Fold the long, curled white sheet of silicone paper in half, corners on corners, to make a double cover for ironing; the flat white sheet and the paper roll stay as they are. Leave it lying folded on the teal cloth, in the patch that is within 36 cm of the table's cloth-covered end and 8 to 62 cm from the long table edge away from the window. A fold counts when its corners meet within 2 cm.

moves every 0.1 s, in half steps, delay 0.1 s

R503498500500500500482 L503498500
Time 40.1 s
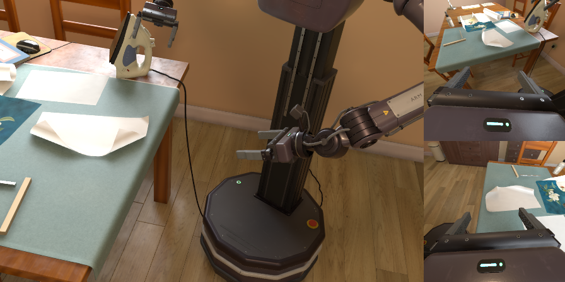C539 R464683602482553417402486512110e470574643 L538687480421544543553512584110e657618473

R495496479500508497500
R484490445503522490463
R478486422504530485500
R477486418504530485460
R477486418502530486460 L503500500
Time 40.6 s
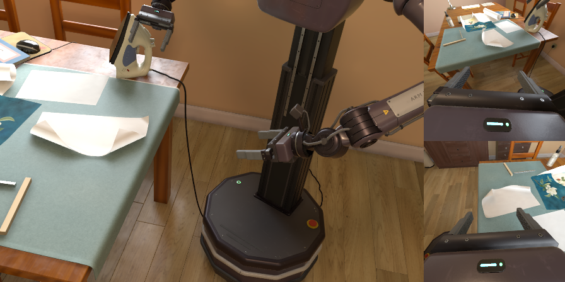C539 R459681587472557423405494531086e472568642 L538687480421544544553512584110e657618473

R476486421502532486460
R478486422504532485465
R478488422504532485461
R476488421504532485500
R476488421504532485472
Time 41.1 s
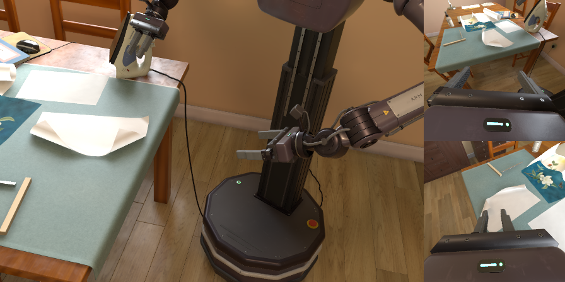C539 R452678564459564435419506558018e473566643 L538687480421544543553512584110e657618473

R478488422504532485500
R480488423504530485500
R484488445503522490500
R492494479502510496500
hold
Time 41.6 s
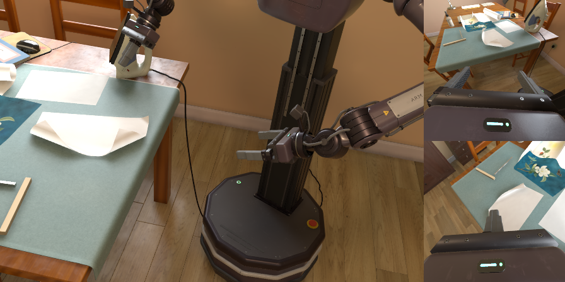C539 R446675548452570447434512575000e470576644 L538687480421544544553512584110e657618473

hold
hold
hold
R503500500
R504498502
R504498502
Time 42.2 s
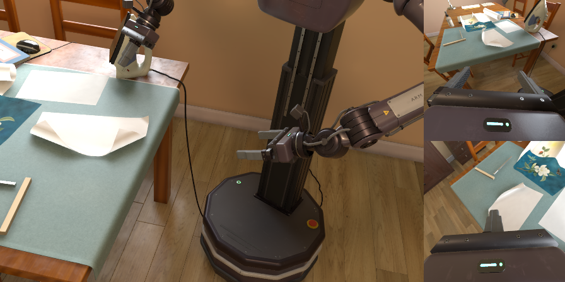C539 R447676548453570447434512574000e470576644 L538687480421544544553512584110e657618473

hold
hold
hold
R501502502 L501502502
R503510500e500516500 L501510502e497514500
R504522502e501528502 L503522500e499526498
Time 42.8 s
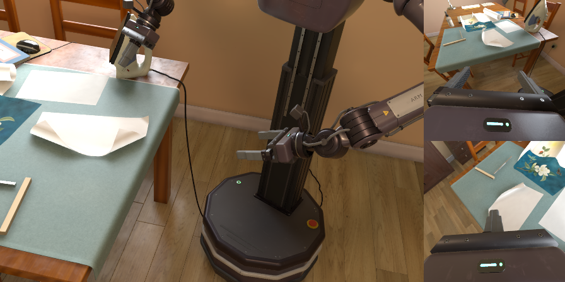C539 R447677548453570447434512574000e470577644 L538688480421544543553512584110e657619473

R502532503e501538502 L503534500e499536498
R501542502e497546500 L501542502e497542500
R500550500e495554496 L501550502e494548499
R501548502e496552498 L500548500e496548501
R501542502e498546501 L501542502e497544500
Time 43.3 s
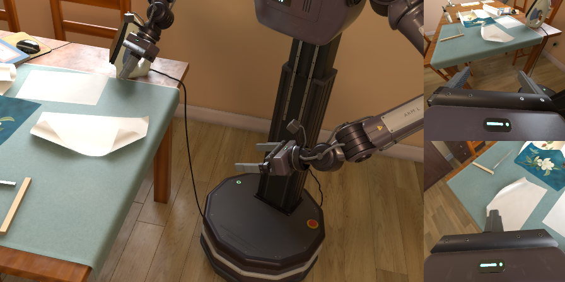C539 R447689548453570447434512574000e470589644 L538700480421544543553512584110e656631473

R501538502e500544500 L502540503e499540498
R504540502e500544500 L503540500e499542498
R504542502e499548498 L503542500e497546500
R501540502e500546500 L503540500e498544501
R501538502e500544500 L501538502e497542500
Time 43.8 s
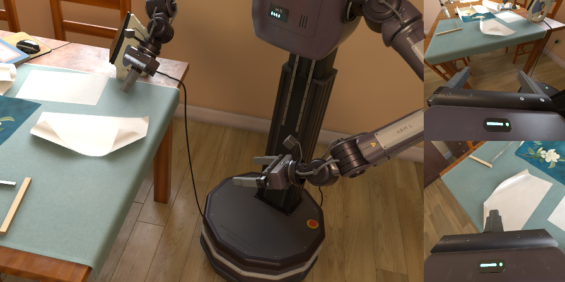C539 R447700548453570447434512574000e470601644 L538712480421544544553512584110e656642473

R501540502e499544498 L501538502e497540500
R501536502e499542498 L501536502e497540500
R501534502e499540498 L501536502e497538500
R503532500e500536500 L501534502e499536498
R503538500e499542498 L501538502e499540498
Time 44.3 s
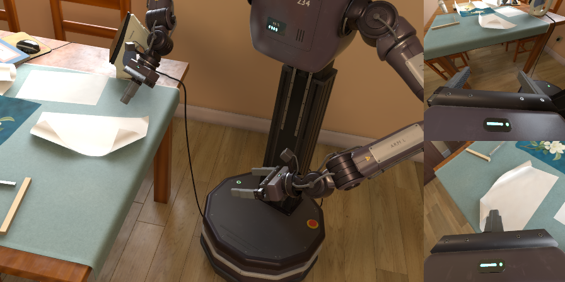C539 R447711548453570447434512574000e470611644 L538722480421544544553512584110e656653473

R501540502e500544500 L503538500e499542498
R501540502e500544500 L503540500e499544498
R501534502e501540502 L501536502e500542500
R503526500e504532502 L501526502e502536499
R503514500 L503514500e502520499
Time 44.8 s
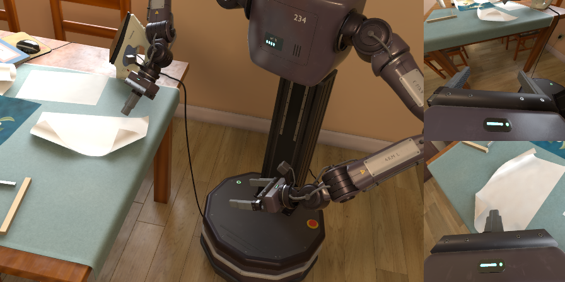C539 R447721548453570447434512574000e470622645 L538732480421544544553512584110e657663473

L502504499
hold
hold
hold
R501500502
R496508495
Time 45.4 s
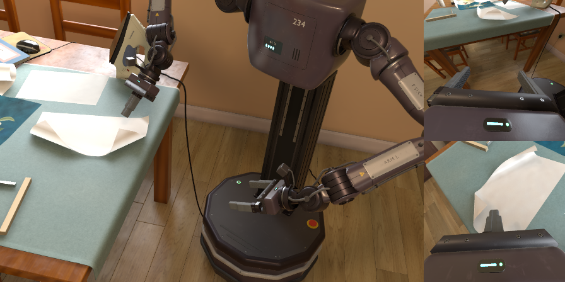C539 R447722548453570447434512574000e471622645 L538733480421544544553512584110e657664473

R481532481
R472550468500502500500
R474550462
R484540462
R503526463
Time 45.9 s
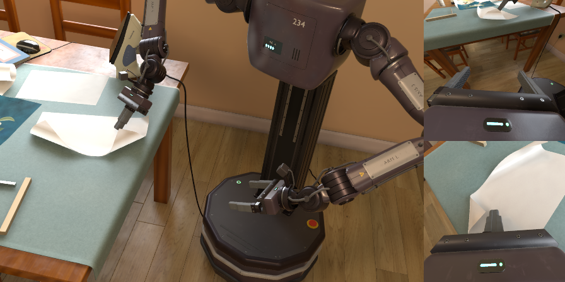C539 R441733540452570447435512575000e467640641 L538733480421544543553512584110e657664473

R517514465
R525508469
R522508476
R513512488
R505512496
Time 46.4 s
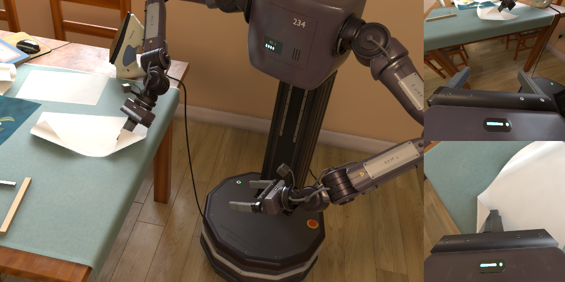C539 R446737532452570447435512575000e466650638 L538733480421544543553512584110e657664473

R503506500
hold
hold
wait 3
R508502497499500498516
R513502491499500498531
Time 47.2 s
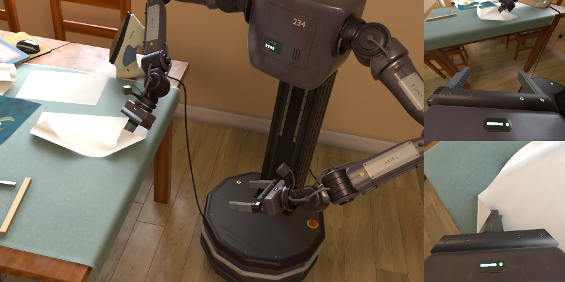C539 R446737532452570447435512575000e466651638 L538733480421544544553512584110e657664473

R515500487
R515500487502498499540
R515500487502498499540
R513500491499500498540
R511502492499500498532
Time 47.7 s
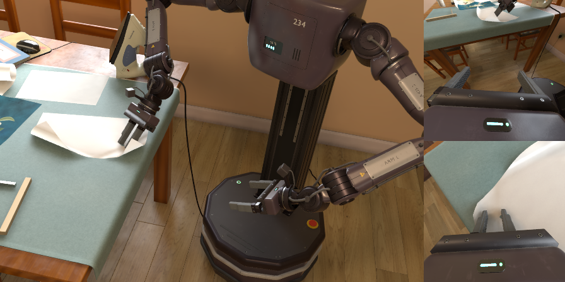C539 R449736528453570447435513575038e466654636 L538733480421544543553512584110e657664473

R511504495502500499523
R509506496504500502500
R508508497507500502500
R509508498508500504500
R507508500508500504500
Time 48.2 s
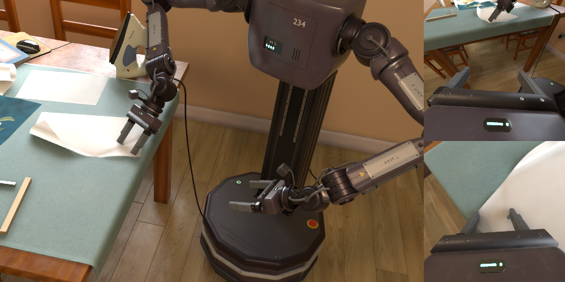C539 R451736526450570449435508575068e466659634 L538733480421544544553512584110e657664473

R506510501509498506500
R504510502509500506500
R504508502
hold
R504506502499498498490
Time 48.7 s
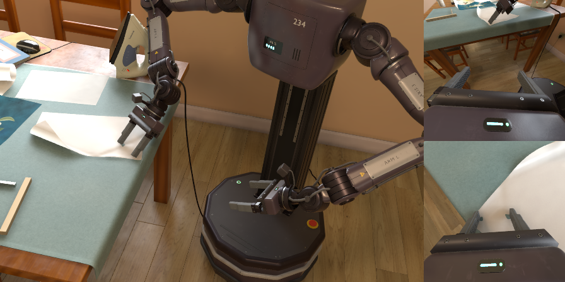C539 R451737525447571453434500575068e466661632 L538733480421544543553512584110e657664473

R504506502499498498490
R504506502502500499490
hold
hold
R502506503500498497493
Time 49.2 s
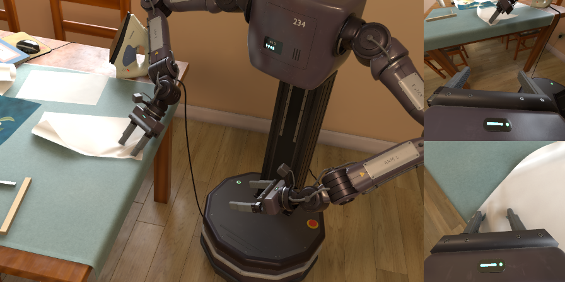C539 R452737525447571453434500575058e466662632 L538733480421544544553512584110e657664473

hold
R502506503499500498493
hold
hold
hold
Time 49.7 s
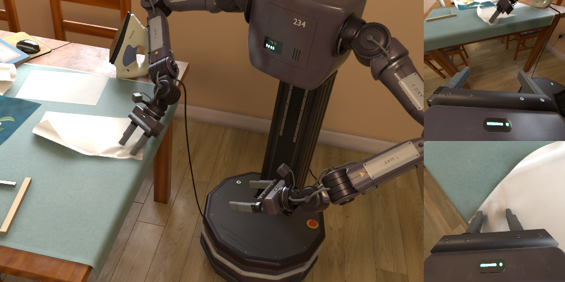C539 R451737525447570453434501575052e466661633 L538733480421544544553512584110e657664473

R504506502502500499490
R504506502502500499490
R504506502500498497490
hold
R502506503502500499497
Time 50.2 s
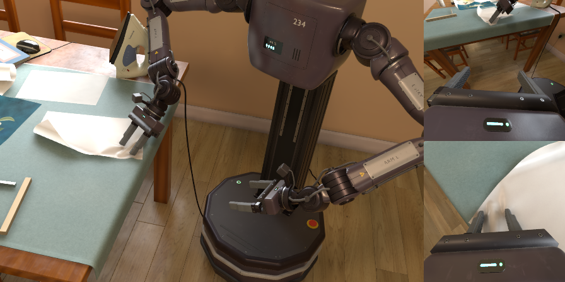C539 R452737525447571453434501575042e466661633 L538733480421544544553512584110e657664473

hold
hold
R502506503499500498490
R502506503499500498490
R502506503502498499490
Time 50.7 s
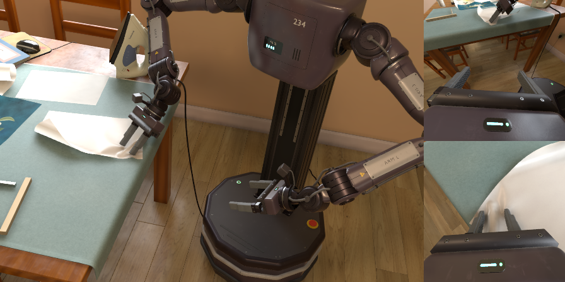C539 R452737525447570453434501575045e466661633 L538733480421544544553512584110e657664473

hold
hold
R502506503502500499503
R502506503502500499493
R501506504500500500490
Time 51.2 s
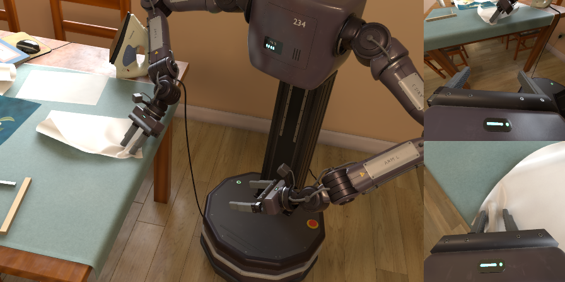C539 R452737525447571453434500575038e466662632 L538733480421544544553512584110e657664473

R501506504499500498490
R502506503500500497490
R501506504502500499500
R502506503
hold
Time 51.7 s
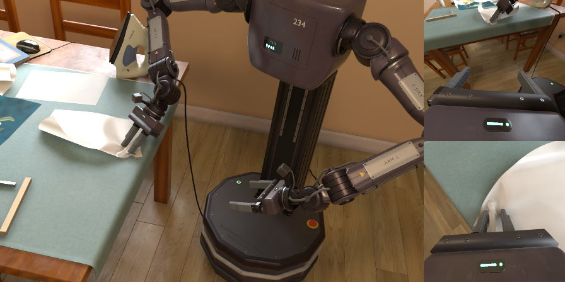C539 R452737525447570453434501575028e466661633 L538733480421544544553512584110e657664473

hold
hold
hold
R501502504502500499506
R501484504
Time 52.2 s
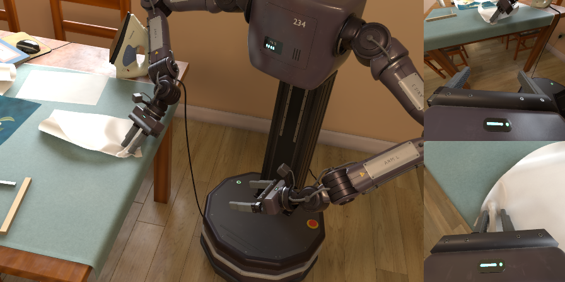C539 R452737525447571453434501575028e466661633 L538733480421544544553512584110e657664473

R499464508500502500514
R494456522498514501500
R489462535498528501512
R486468542500534503500
R485470543500534503509
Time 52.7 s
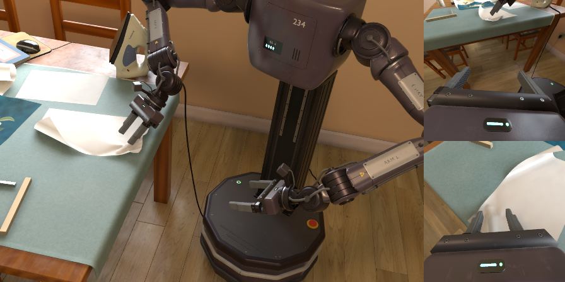C539 R449728532439570462448501585051e466657634 L538733480421544544553512584110e657664473

R486470542500534503500
R488472541500534503500
R490480530500522503500
R495494516500510500500
R499500506
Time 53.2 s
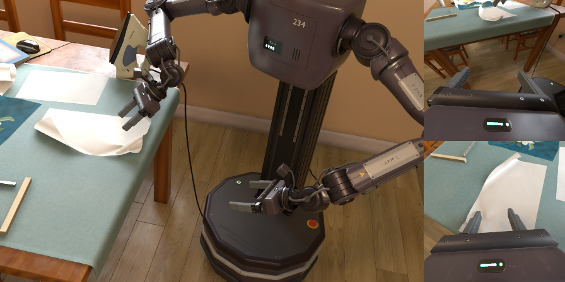C539 R446722540431569476468501595060e470669633 L538733480421544544553512584110e657664473

hold
hold
hold
R469514512501504504500
R437526526500508507500
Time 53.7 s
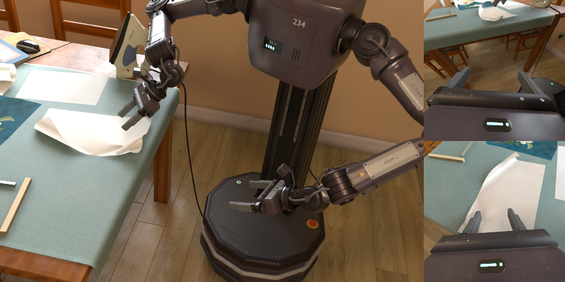C539 R444723541430568478470500595060e468665633 L538733480421544544553512584110e657664473

R423528534499510508500
R431528531498508507500
R445526523496506505500
R459524515
R474524509
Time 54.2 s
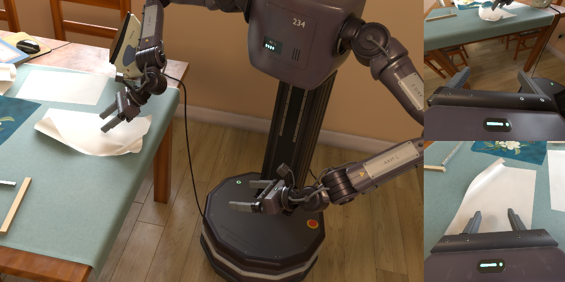C539 R427731547425564482476500597060e466653636 L538733480421544544553512584110e657664473

R484524505
R487524502
R490520503501496502500
R510512497501484502500
R534502492500470500500
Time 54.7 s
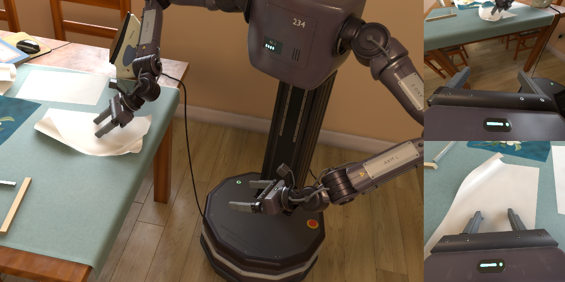C539 R424737548426564480474500596060e466655636 L538733480421544544553512584110e657664473

R547502493500462500500
R548502492500460500500
R550502491502460499500
R551502492502462499500
R551502492499462498500
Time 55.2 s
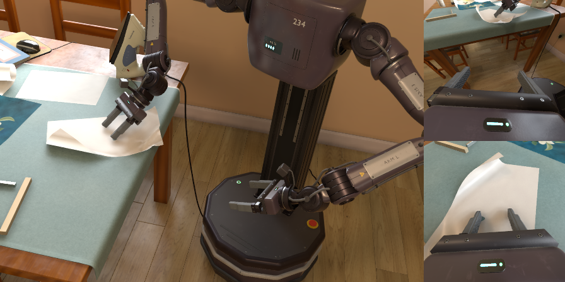C539 R436737545438564454440499580060e467645640 L538733480421544544553512584110e657664473

R551502492499460498500
R552502494502460499500
R550498493502464499500
R532480496500476500500
R510462497500494500490
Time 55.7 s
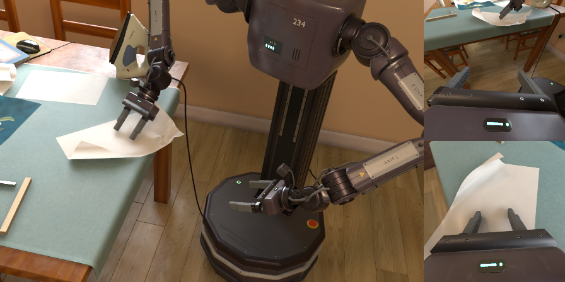C539 R448735543456564437418500557060e467638643 L538733480421544544553512584110e657664473

R494462492499512498492
R489472485498526494483
R486482481498534494500
R483486480496536495475
R484488482496536495500
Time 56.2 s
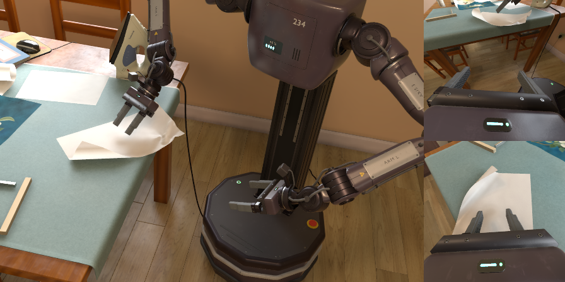C539 R444729539445565447434504575045e467641641 L538733480421544544553512584110e657664473

R484488482498536494481
R486486481498536494500
R486486481496536495491
R486488481498536497500
R486488481499536496492
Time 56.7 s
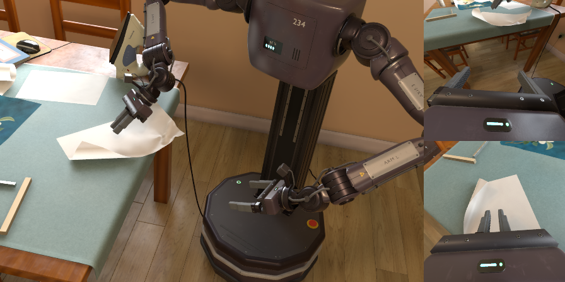C539 R440725533433567467463509592017e465655633 L538733480421544543553512584110e657664473

R486486481498536494500
R487486482498536494492
R488488484498534497500
R489492488499532496500
R495498496501524494500
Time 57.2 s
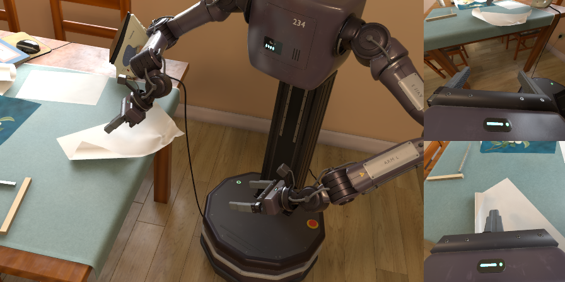C539 R435721528429569487494513599000e478691613 L538733480421544543553512584110e657664473

hold
hold
hold
hold
R501498502
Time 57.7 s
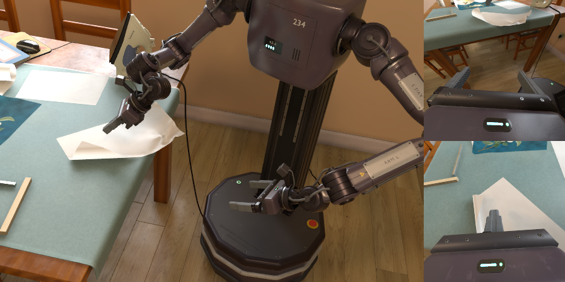C539 R435722528429570491499512599000e484696609 L538733480421544544553512584110e657664473

R497504500
R478524497498502501500e437438522
R458542496e414404528
R449550498499504498500e428414513
R457544492499504498500e456442495
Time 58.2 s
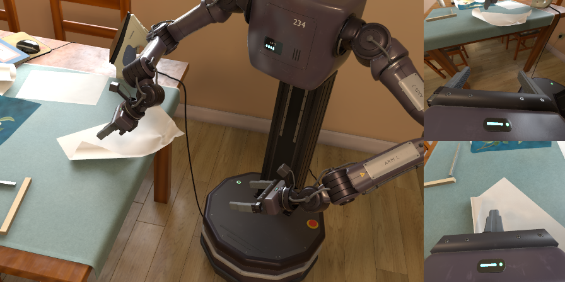C539 R428730527429570492501512599000e470681613 L538733480421544543553512584110e657664473

R470530480
R483518470
R494510462
R500508463
R502510476
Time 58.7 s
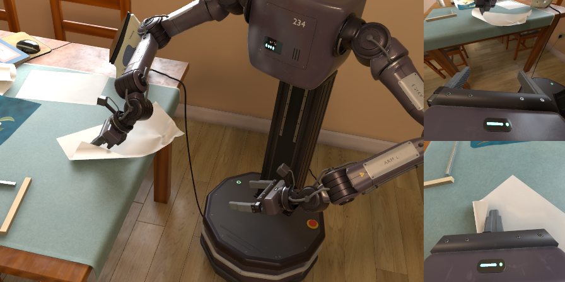C539 R423736518429570493502512599000e466678605 L538733480421544544553512584110e657664473

R501510492
hold
R500500500500500500516
R501500494
R502498486500500500531
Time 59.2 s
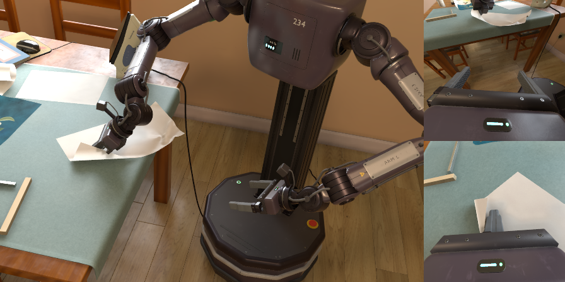C539 R423737516429570493502512599003e466678603 L538733480421544543553512584110e657664473

R501498484
R501498484500500500529
R501500484
R501500487500500500518
R502500486
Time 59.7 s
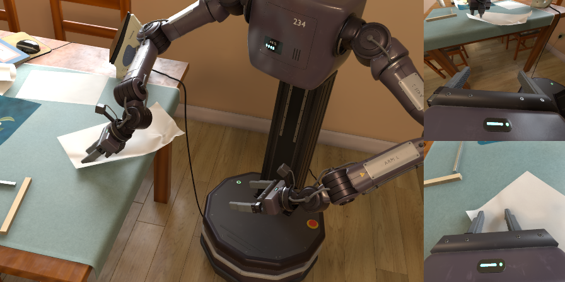C539 R423736511429570493502512599061e466678599 L538733480421544544553512584110e657664473

R501500487500500500507
R502502489502500499500
R501502492506500498500
R501504494509500498500
R500504497509500498500
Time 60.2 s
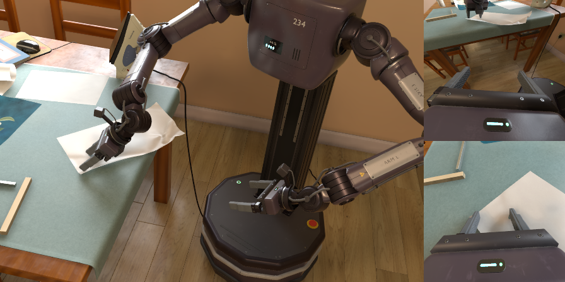C539 R423736508429570497503507600068e468680594 L538733480421544544553512584110e657664473

R502504499512500499500
R503506500510500500500
R501504502504498499500
R501502502
hold
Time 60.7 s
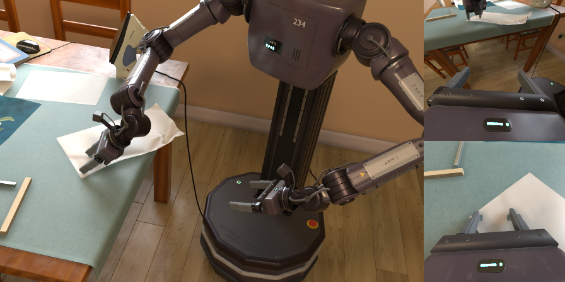C539 R423737508429570501502500600068e469681591 L538733480421544544553512584110e657664473

R501502502500500500490
R501502502500500500490
R501502502499500498490
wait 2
R501502502500500500500
R501502502500500500492
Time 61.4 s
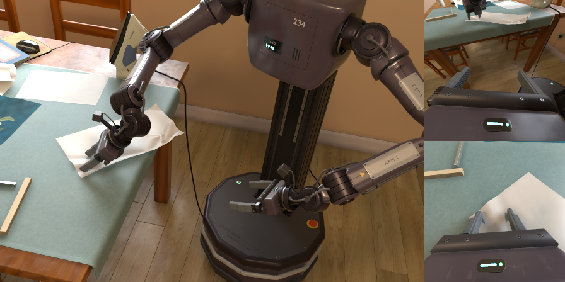C539 R423737508429570501502500600058e469681591 L538733480421544544553512584110e657664473

hold
hold
hold
R501502502500500500491
hold
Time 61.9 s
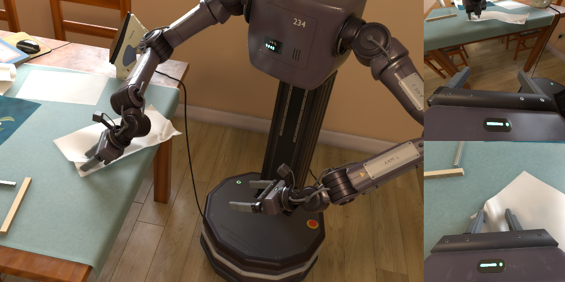C539 R423737508429570501502500600051e469681591 L538733480421544544553512584110e657664473

hold
hold
R501502502499500498492
hold
hold
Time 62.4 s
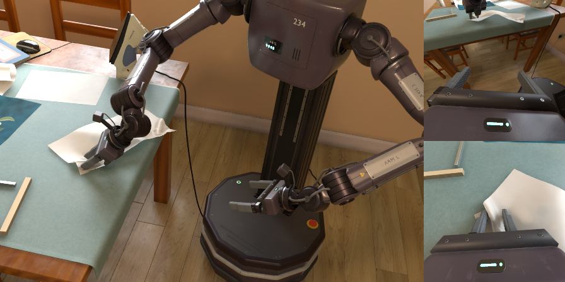C539 R423737508429570501502500600034e469681590 L538733480421544544553512584110e657664473

hold
R500502503500500500492 L498498507502500499495
L482494526511496487500
L466492542519492476490
L459490550523490473500
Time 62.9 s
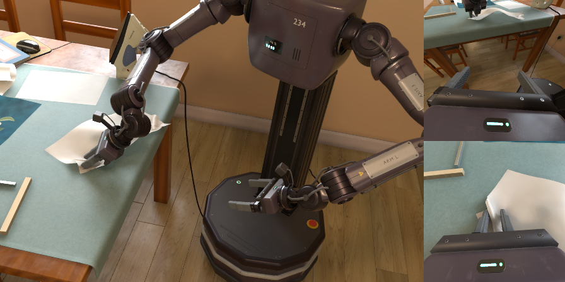C539 R423737508429570502502500600026e469681590 L537733482422545544552507585110e656665473

L459490550523490473485
R502502503 L461490551523492473500
R501496502500500500506 L461490551524492472495
R500474503 L461490551524492472500
R500448503499500498525 L462488550522490472495
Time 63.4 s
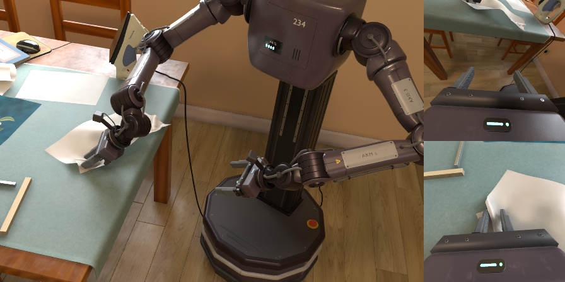C539 R423737508429570502502500600026e469681590 L526730495431554549543475587090e645670470

R502426506499498498500 L463488552522490472500
R501416514500494500533 L463488552523492473496
R495422534501482502500 L462488550523492473500
R491434549501470502518e506514562 L461488548523490473495
R488438558500466500500e508514578 L461488551524490472500
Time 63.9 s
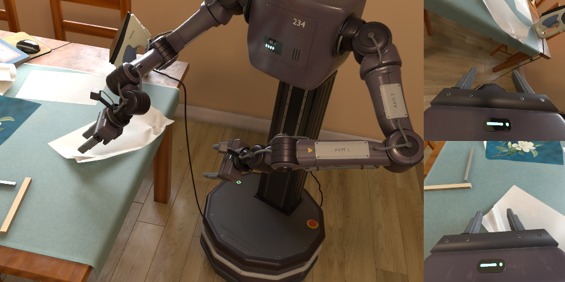C539 R422717513429570494492500600066e474688598 L514727510443559557523445580076e626676469

R491438562500464500509e517516577 L462488553524490472495
R492438560498462501500e527516567 L462488550523492473500
R491440559500464503508e533522545 L465488550523492473495
R489440560500464503500e517506537 L464488549523490473500
R489440563500464500508e486468565 L464488549523490473495
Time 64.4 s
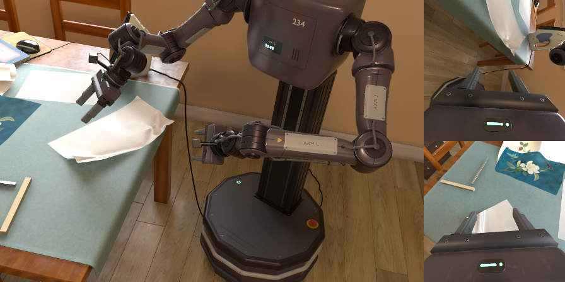C539 R419701529435570470458501591084e481693615 L503724524453559566499425566066e608680471

R490440564500466500500e471434593 L464486549523492473500
R492440563500466500508e481426599 L463486552523492473495
R495440561500462500500e495432588 L463486552524490472500
R497444554500466500500e502446568 L468486544522490476500
R500464530498480501500e500470534 L481492524512494486500
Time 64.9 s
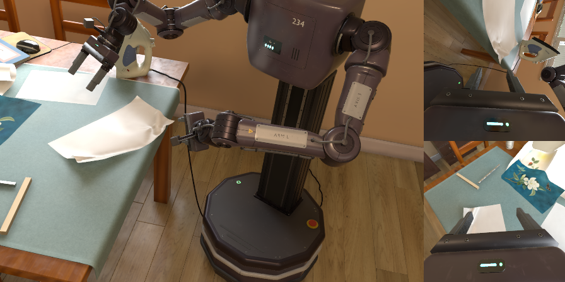C539 R416685546449569449430500571100e478676638 L492721538462554575473416547056e591681478

R502486506 L496496505
R503496498
hold
hold
hold
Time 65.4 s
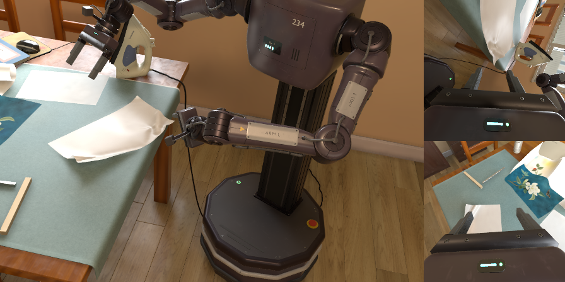C539 R416683548452569446426500567100e478675640 L490720539463553576469416544056e590681479

L504498502
R501496502 L505498504
hold
hold
L499502506
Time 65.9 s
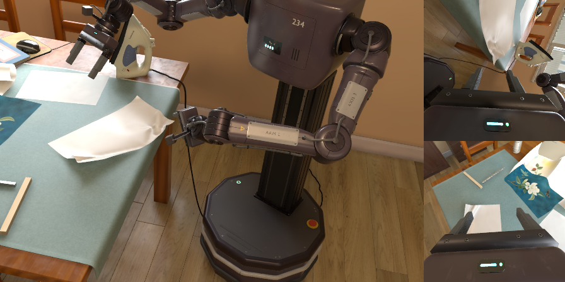C539 R416682549452569446426501567100e478675640 L491720540463553576469416544056e591682479

L485518531500504500500
L473534557497506500495
L472534560
L481528549499500498489
L486524538
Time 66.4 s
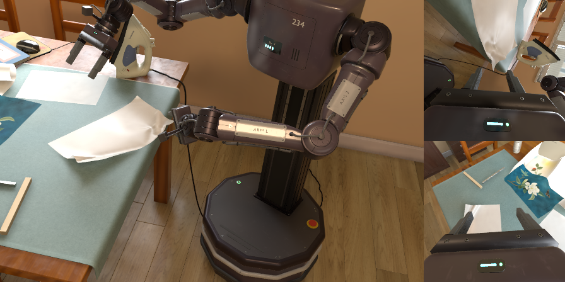C539 R415683549452569446426501567100e478675640 L485727551466554577470416546056e582683486

L486524535498500501484
L486524535
L488522534
L494512522
hold
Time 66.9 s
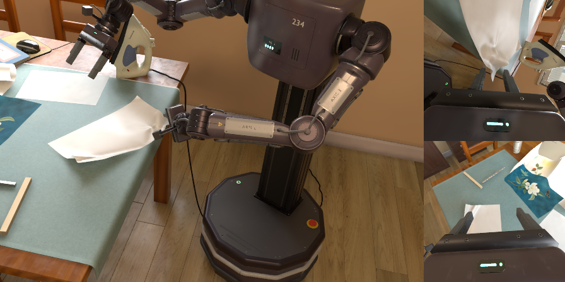C539 R416682549451569446426501567100e478675640 L481733560466555576470417546040e577684491

hold
L503498498501498502460
hold
L503500500500500500500
hold
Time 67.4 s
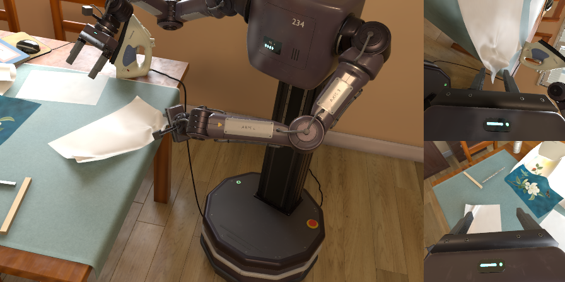C539 R416682549451569446426501567100e478675640 L481734560465554576470416546040e578685492

hold
hold
hold
hold
hold
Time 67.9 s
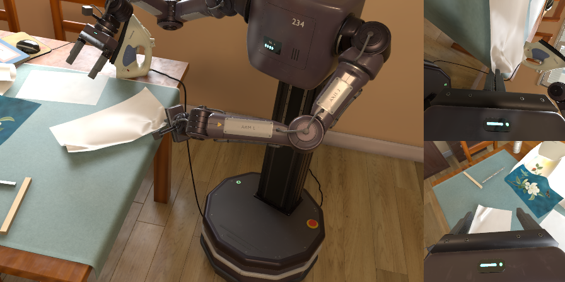C539 R416682549452569446426501567100e478675640 L481734560465554576470416546001e578685492

hold
hold
hold
hold
hold
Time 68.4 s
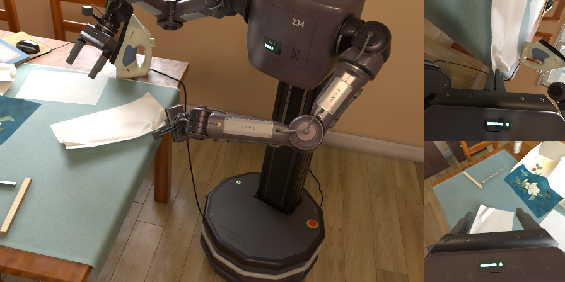C539 R416682549452569446426501567100e478675640 L481734560465555576470416546001e578685492

L502496499
hold
hold
hold
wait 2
L502490503509482498500
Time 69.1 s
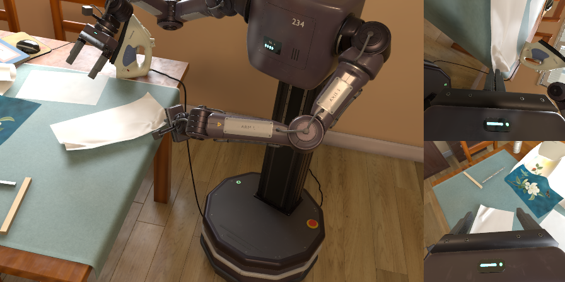C539 R416682549452569446426501567100e478675640 L481734560465555576470416546001e577685492

L504482505516464495500
L505478504520460493500
L502474503525462489500
L500474507534468482500
L503474510542474476500
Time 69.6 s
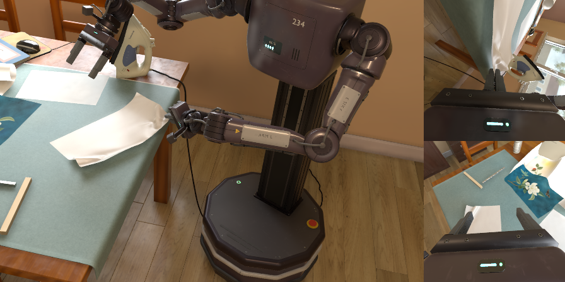C539 R416682549451569446426501567100e478675640 L481728561445543572450414514001e592696495

L503472510547478476500
L503470508547480476500
L504468505545480474500
L501468502545480474500
L497470500545480474500
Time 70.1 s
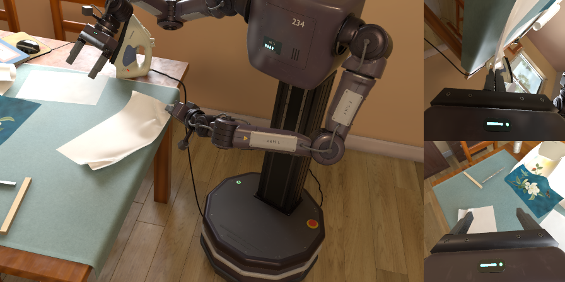C539 R416682549452569446426501567100e478675640 L481721563439527575434430472001e597702501

L495472496545480470500
L493470490544482468500
L491470487544482468500
L489472485544482468500
L488472484544482468500
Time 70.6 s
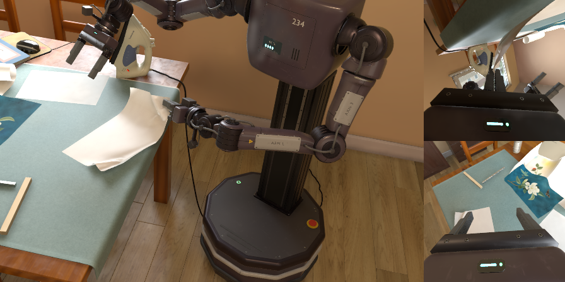C539 R416682549452569446426501567100e478675640 L478713560432515572428471437001e600706509

L487474479544482468500
L486478478544482468500
L483480477545484470500
L481482474546484471500
L479484471547484473500e484500536
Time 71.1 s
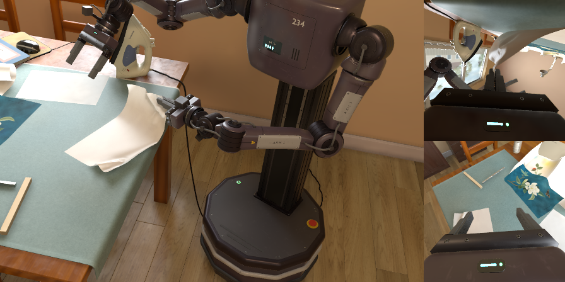C539 R416682549452569446426501567100e478675640 L473707554423507564440527425001e600709519

L478488469547486473500
L478492469547486473500e485498516
L474494465547484473500e488498501
L473494463547484473500e488496491
L472494461548486475500e488494487
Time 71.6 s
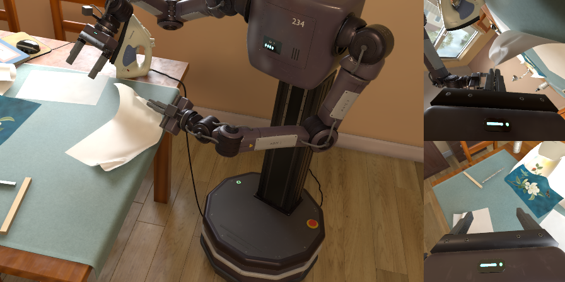C539 R416682549452569446426501567100e478674640 L465705544416501554463571441001e597708523

L469502458550486473500e485492476
L466506453549486472500e479488475
L463510446547486473500e474484472
L459514441548488475500e468480464
L458518439550488473500e464478462
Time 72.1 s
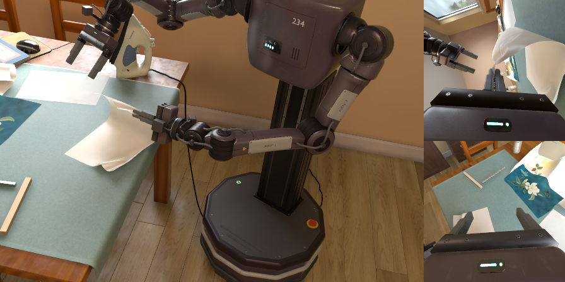C539 R416682549451569446426501567100e478674640 L455708531410501543490597477001e592705515

L458518439547488473500e462474468
L460520442539488476500e459472475
L461524444532488476500e457470482
L465526446523488478500e457468482
L466526450519490481500e458462476
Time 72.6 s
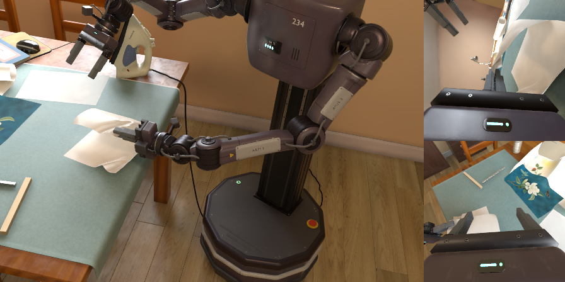C539 R416682549452569446426501567100e478675640 L443714515406508534513598513001e581697509

L468528449516490481500e453458477
L471526454514492482500e453454480
L485514473507494490500
L497504492502498496500
hold
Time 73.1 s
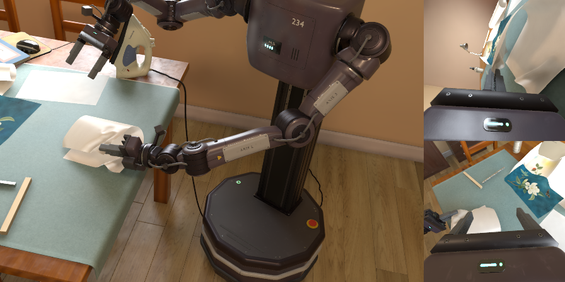C539 R415682549451569446426501567100e478675640 L436720505406516530524594523001e573689504

hold
L504498499
R506504498500498500500 L504498499500498500500
R525524484500488500500e512500513 L512500499500488500500
R545546470498478501500e521496529 L520502497500478500500e541542522
R553556464500474503500e526500528 L528502497498474501500e549544523
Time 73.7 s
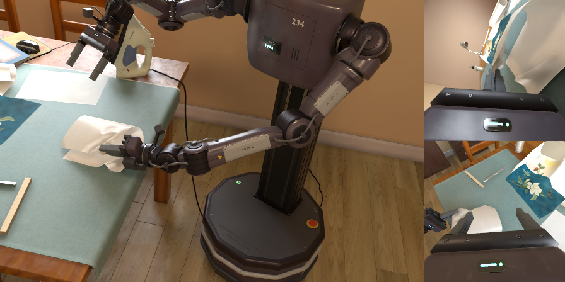C539 R419686546455569443422501563100e481675643 L438720505404516525523594525001e578694507

R554558463500474503500e525514514 L528500497498474501500e543538528
R554558463498474501500e524522505 L525502497501474502500e537532527
R553560464497474500500 L524504495501476502500e531524519
R552558462498474501500 L516500498500484500500e517512510
R550554466498476501500
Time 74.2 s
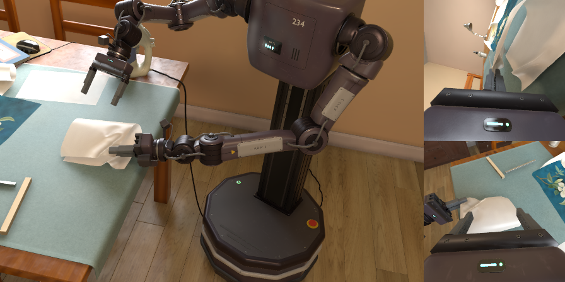C539 R431701537468568434410500544100e486678645 L444721504401516504516594529001e587702512

R532532479498486501500
hold
hold
R504498502
R503500500500498500500 L504498502
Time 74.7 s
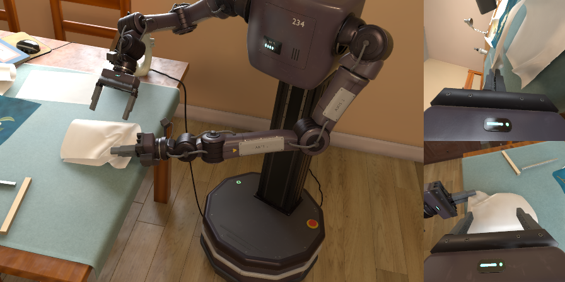C539 R438709532475567430406500534100e488681645 L444721504401516501516594529001e588703513

R494510502500492500500 L508500504500498497500
R486520505500488500500 L512504506501494494500
R488526507497488500500 L513506508501492494500
R492526506497488500500 L512506509501494494500e505502504
R496526505500490500500 L510506507501494494500e503500498
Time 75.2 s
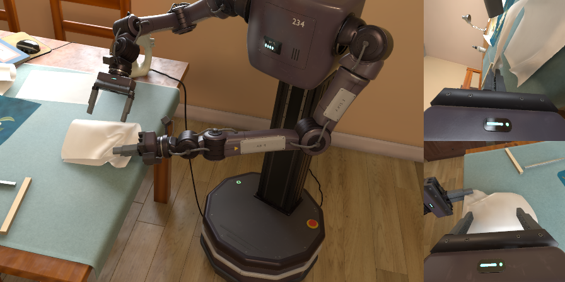C539 R435714533481567428403501526100e488681645 L446723505402520497518594530001e591704514

R501524504 L510506503501496494500e501502502
R505526504500496500500 L510508503500496493500e499502506
R506526505 L508506504500496493500
R505526506500498500500 L508506507501496494500
R506526505500496500500 L509508506501496494500
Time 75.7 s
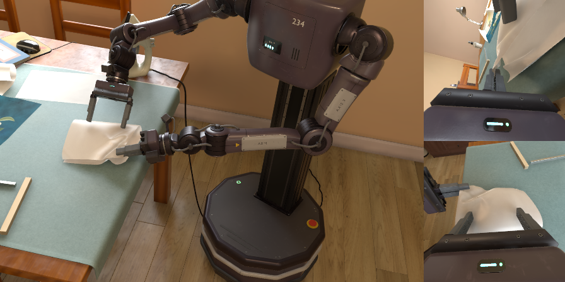C539 R435722534485567427402501521100e489682645 L448725507404526493523592531001e592705516

R506526505 L508508504500496493500
R506526505501496502500 L508508504501498492500
R506526505
R505522506500496500500
R505512504
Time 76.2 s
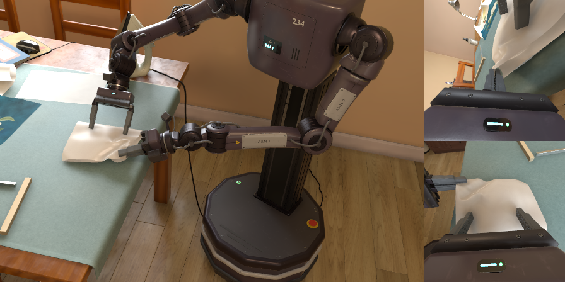C539 R436730535487567427402500517100e491682645 L449727508405531491527591532001e592705517

R503502500
hold
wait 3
R502498499
hold
hold
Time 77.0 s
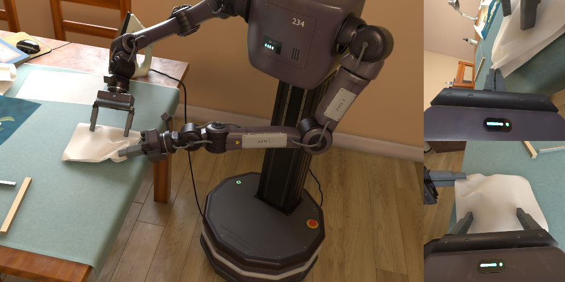C539 R436731535488567427401500516100e491682645 L449727508405531491527591532001e592705516

R503496500
hold
R503498500
R503500500
R503504500 L504498502
R504508502 L504498505
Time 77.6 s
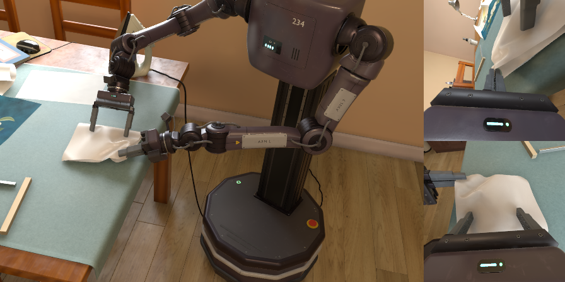C539 R436731535488567427401500516100e491683645 L449727508405531491527591532001e592705517

R502512503498502501500e509510496 L504498505
R502512503e509512496 L504498505
R504512502
R504512502
R502512503
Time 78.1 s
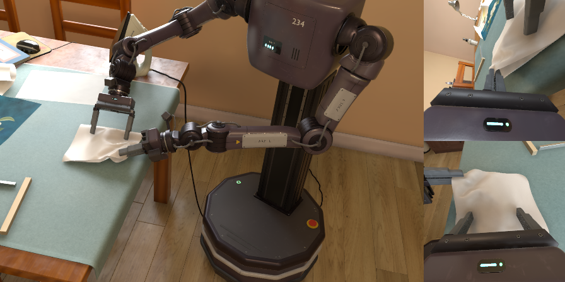C539 R436734536487566426401500517100e493684645 L449727509405531491527591532001e592705517

R502512503 L503498500500500500524
hold
hold
hold
hold
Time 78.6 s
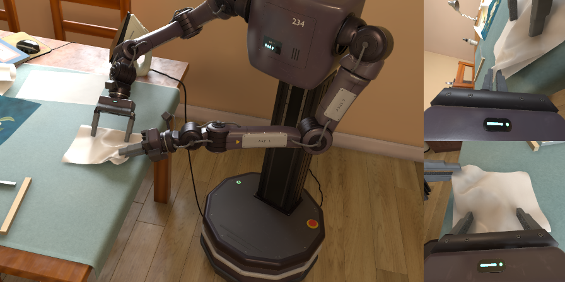C539 R437737536487566426401500517100e493685645 L449727509405531491527591532021e592705517

hold
hold
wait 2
L517496503
L531494502
R503498500 L537494503
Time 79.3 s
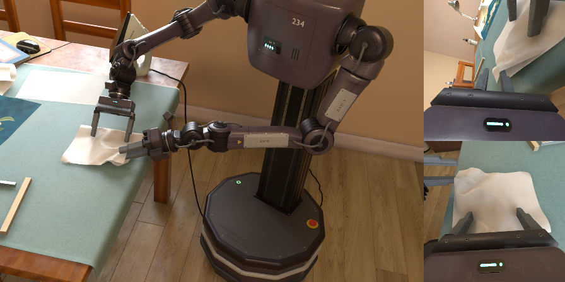C539 R436737536487566426401500517100e493685645 L453726509405531491527591532025e596707517

L538494504
L541488505
R501496502 L545480504500500500518
R503476500 L554466505e548508495
R503456500 L564454505500500500534e556506491
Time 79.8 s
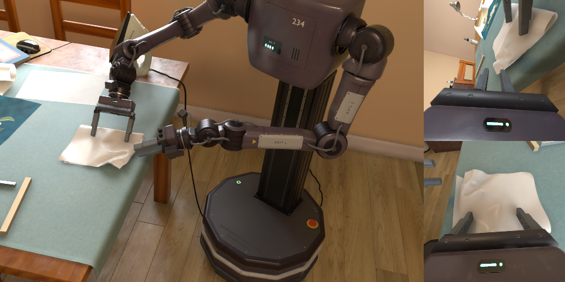C539 R437735536487566426401500517100e493684645 L464722510405531491527591532025e607709517

R504446505 L569444506e558504495
R503444510 L566444506e554502495
R499452516 L541464505e532502496
R496466518 L513486501
R491490519
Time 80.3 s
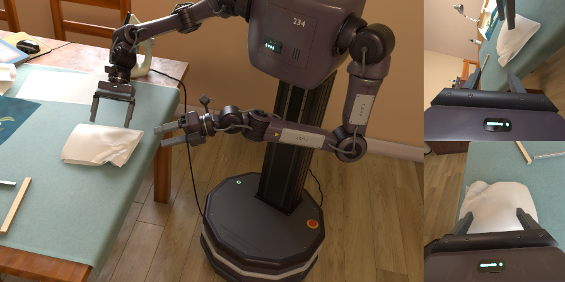C539 R436722539487567426402500517100e492681648 L477712511405531492527591532059e618710516

R490510517
R497522512
R502526506
R504528505
R504528505 L503500500
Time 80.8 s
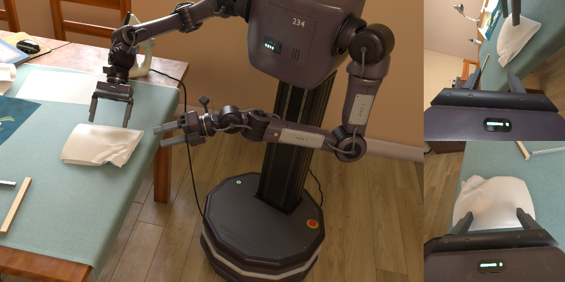C539 R435727542487567426401500517100e493681649 L477712511405531491527591532059e618710516

R504528505
R502528503
R502526503
R504526505
R502516503
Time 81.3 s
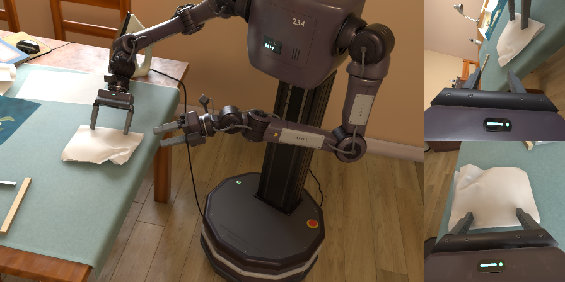C539 R435736543487566426401500517100e495683648 L477712511405531491527591532059e618710516

R504502502 L503498500
R503482500e502502499
R501466502
R501456502
R505452506
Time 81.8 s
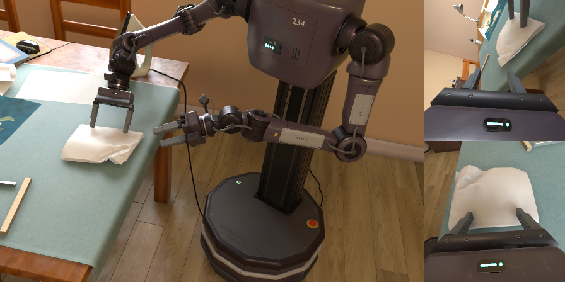C539 R435731543487567426401500517100e495682649 L477712511405531491527591532059e618710516

R505440514
R507432522
R506428525
R507432522
R505458514
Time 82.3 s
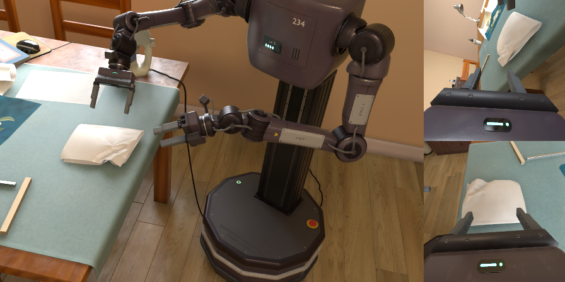C539 R436714549487567426402500517100e495677653 L477712511405531491527591532059e618710516

R504484505
hold
hold
R501524474501500502500
R499550448e475512473
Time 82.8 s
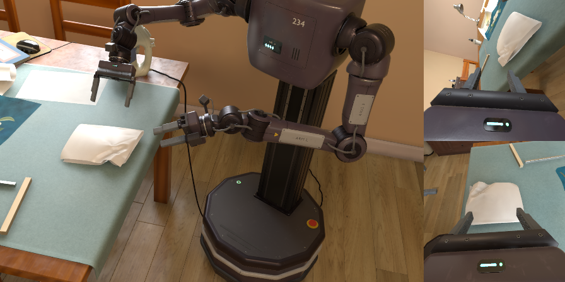C539 R436714547487567427401500517100e494677652 L477712511405531491527591532059e618710516

R499556448
R500550463
R502542479
R503536490
R503532498
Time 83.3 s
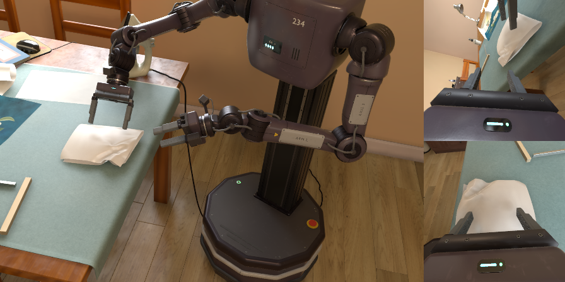C539 R435727538487567427401500517100e491680647 L477712511405531491527591532059e618710516

R502532499
R502532499
R502530499
R504518499500498500500
R506504501500494500500
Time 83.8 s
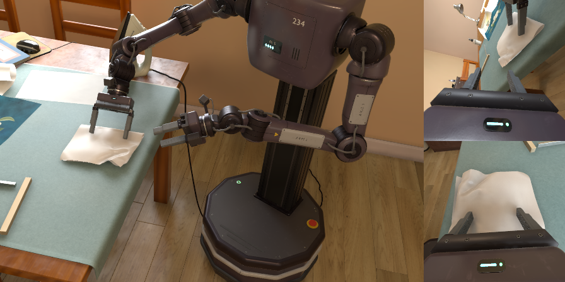C539 R435736538488567427401500517100e492682646 L477712511405531491527591532059e618710516

R506498501500492500500
R506498501500492500500
R506498501501492502500
R506498501501492502500
R506498501500492500500
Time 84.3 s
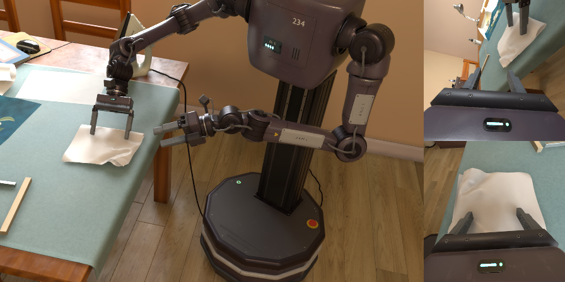C539 R436736538493567426400499509100e489681646 L477712511405531491527591532059e618710516

R506498501500492500500
hold
R503496500500498500500
hold
R503498500
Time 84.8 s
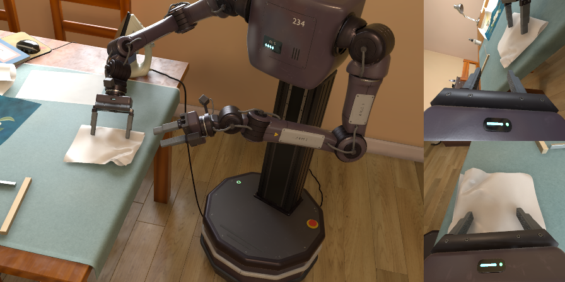C539 R437736538496567426400500505100e488680645 L477712511405531491527591532059e618710516

hold
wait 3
R504480502
R506464505
R512456509500502500500e507498510
R515460511499506498500e517502513
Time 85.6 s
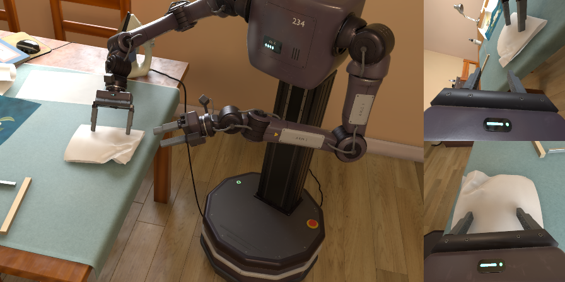C539 R438730539495567426400500506100e489679647 L477712511405531491527591532059e618710516

R519476516499508498500
R520492517500508500500
R517508517500506500500
R513520511
R508526504
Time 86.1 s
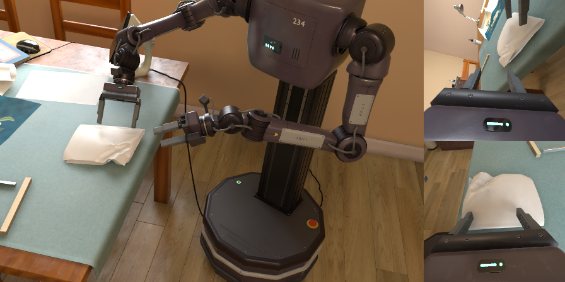C539 R442729543492567426401500512100e496680651 L477712511405531491527591532059e618710516

R504526502
R501526502
R503524500
R503514500501498502500
R502504503500496500500
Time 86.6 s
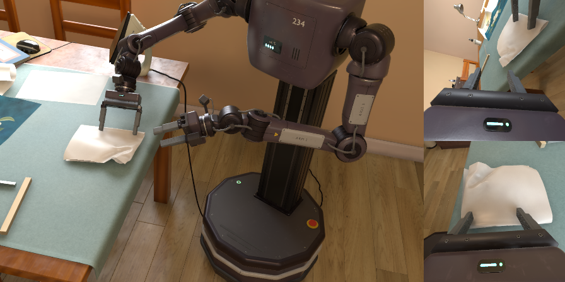C539 R442736543492567426401500511100e496681650 L477712511405531491527591532059e618710516

R504498505498494501500
R505498504498492501500
R505498504500494500500
R502498503500494500500
R502498503500492500500
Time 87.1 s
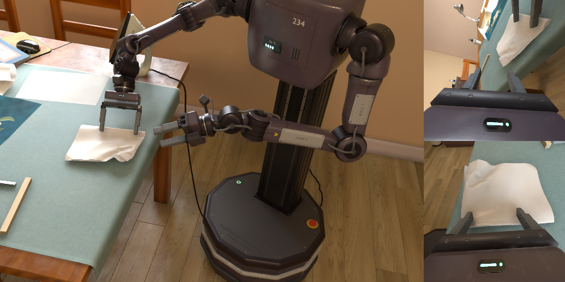C539 R442736544496567425400500505100e495680651 L477712511405531491527591532059e618710516

R505498504500492500500
hold
hold
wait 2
R501500502501500502500
R501502502
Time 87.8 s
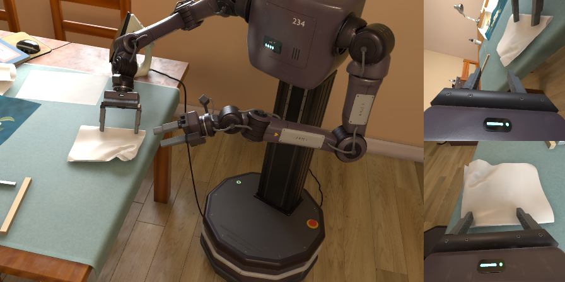C539 R443736544499567425400500502100e494679650 L477712511405531491527591532059e618710516

R501504502
hold
R494500502500504500500
R485500503500508500500
R481500504501510502500
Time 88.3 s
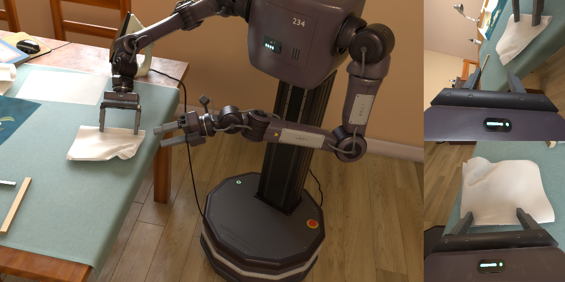C539 R441737545497567426400500503100e494679650 L477712511405531491527591532059e618710516

R481500504503510500500
R481498504500510500500
R482496503500508500500
R490484503
R497470502501502502500e500500500
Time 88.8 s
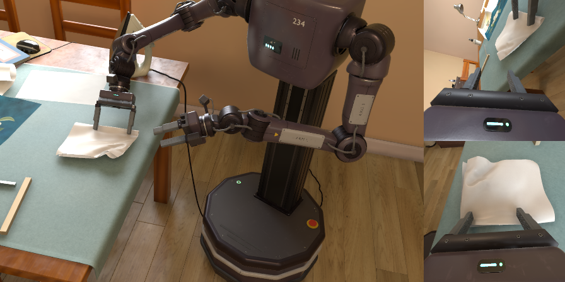C539 R436736546492567427401500512100e494679650 L477712511405531491527591532059e618710516

R504462502
R508458501
R512446506500504500500
R515434511500506500500
R521428512500506500500
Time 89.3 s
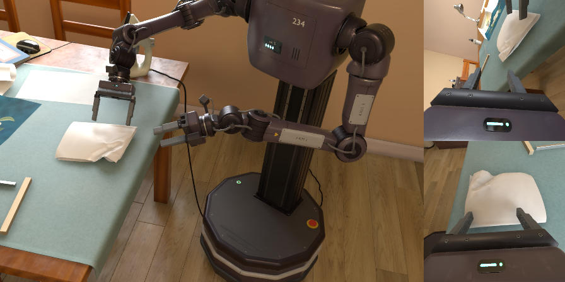C539 R437724547489568427401500514100e496678653 L477712511405531491527591532059e618710516

R521432512500506500500
R513458508
hold
R502496499
hold
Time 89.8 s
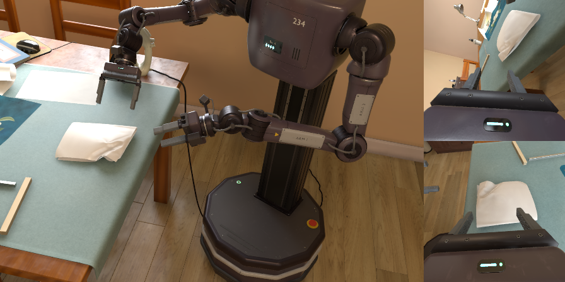C539 R440713549487568428402500517100e497677654 L477712511405531491527591532059e618710516

hold
hold
hold
hold
hold
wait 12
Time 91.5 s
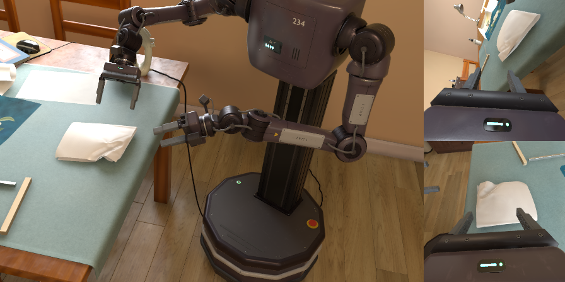C539 R440713549487568427402500517100e497677654 L477712511405531491527591532059e618710516

hold
hold
hold
hold
hold
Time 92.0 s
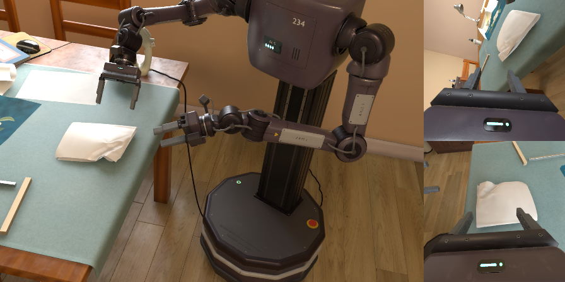C539 R440713549487568427402500517100e497677654 L477712511405531491527591532059e618710516

hold
hold
hold
hold
hold
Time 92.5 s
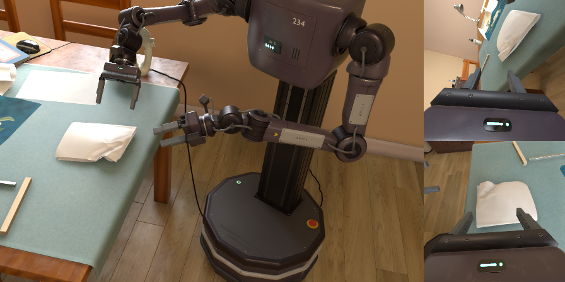C539 R440713549487568427402500517100e497677654 L477712511405531491527591532059e618710516

done
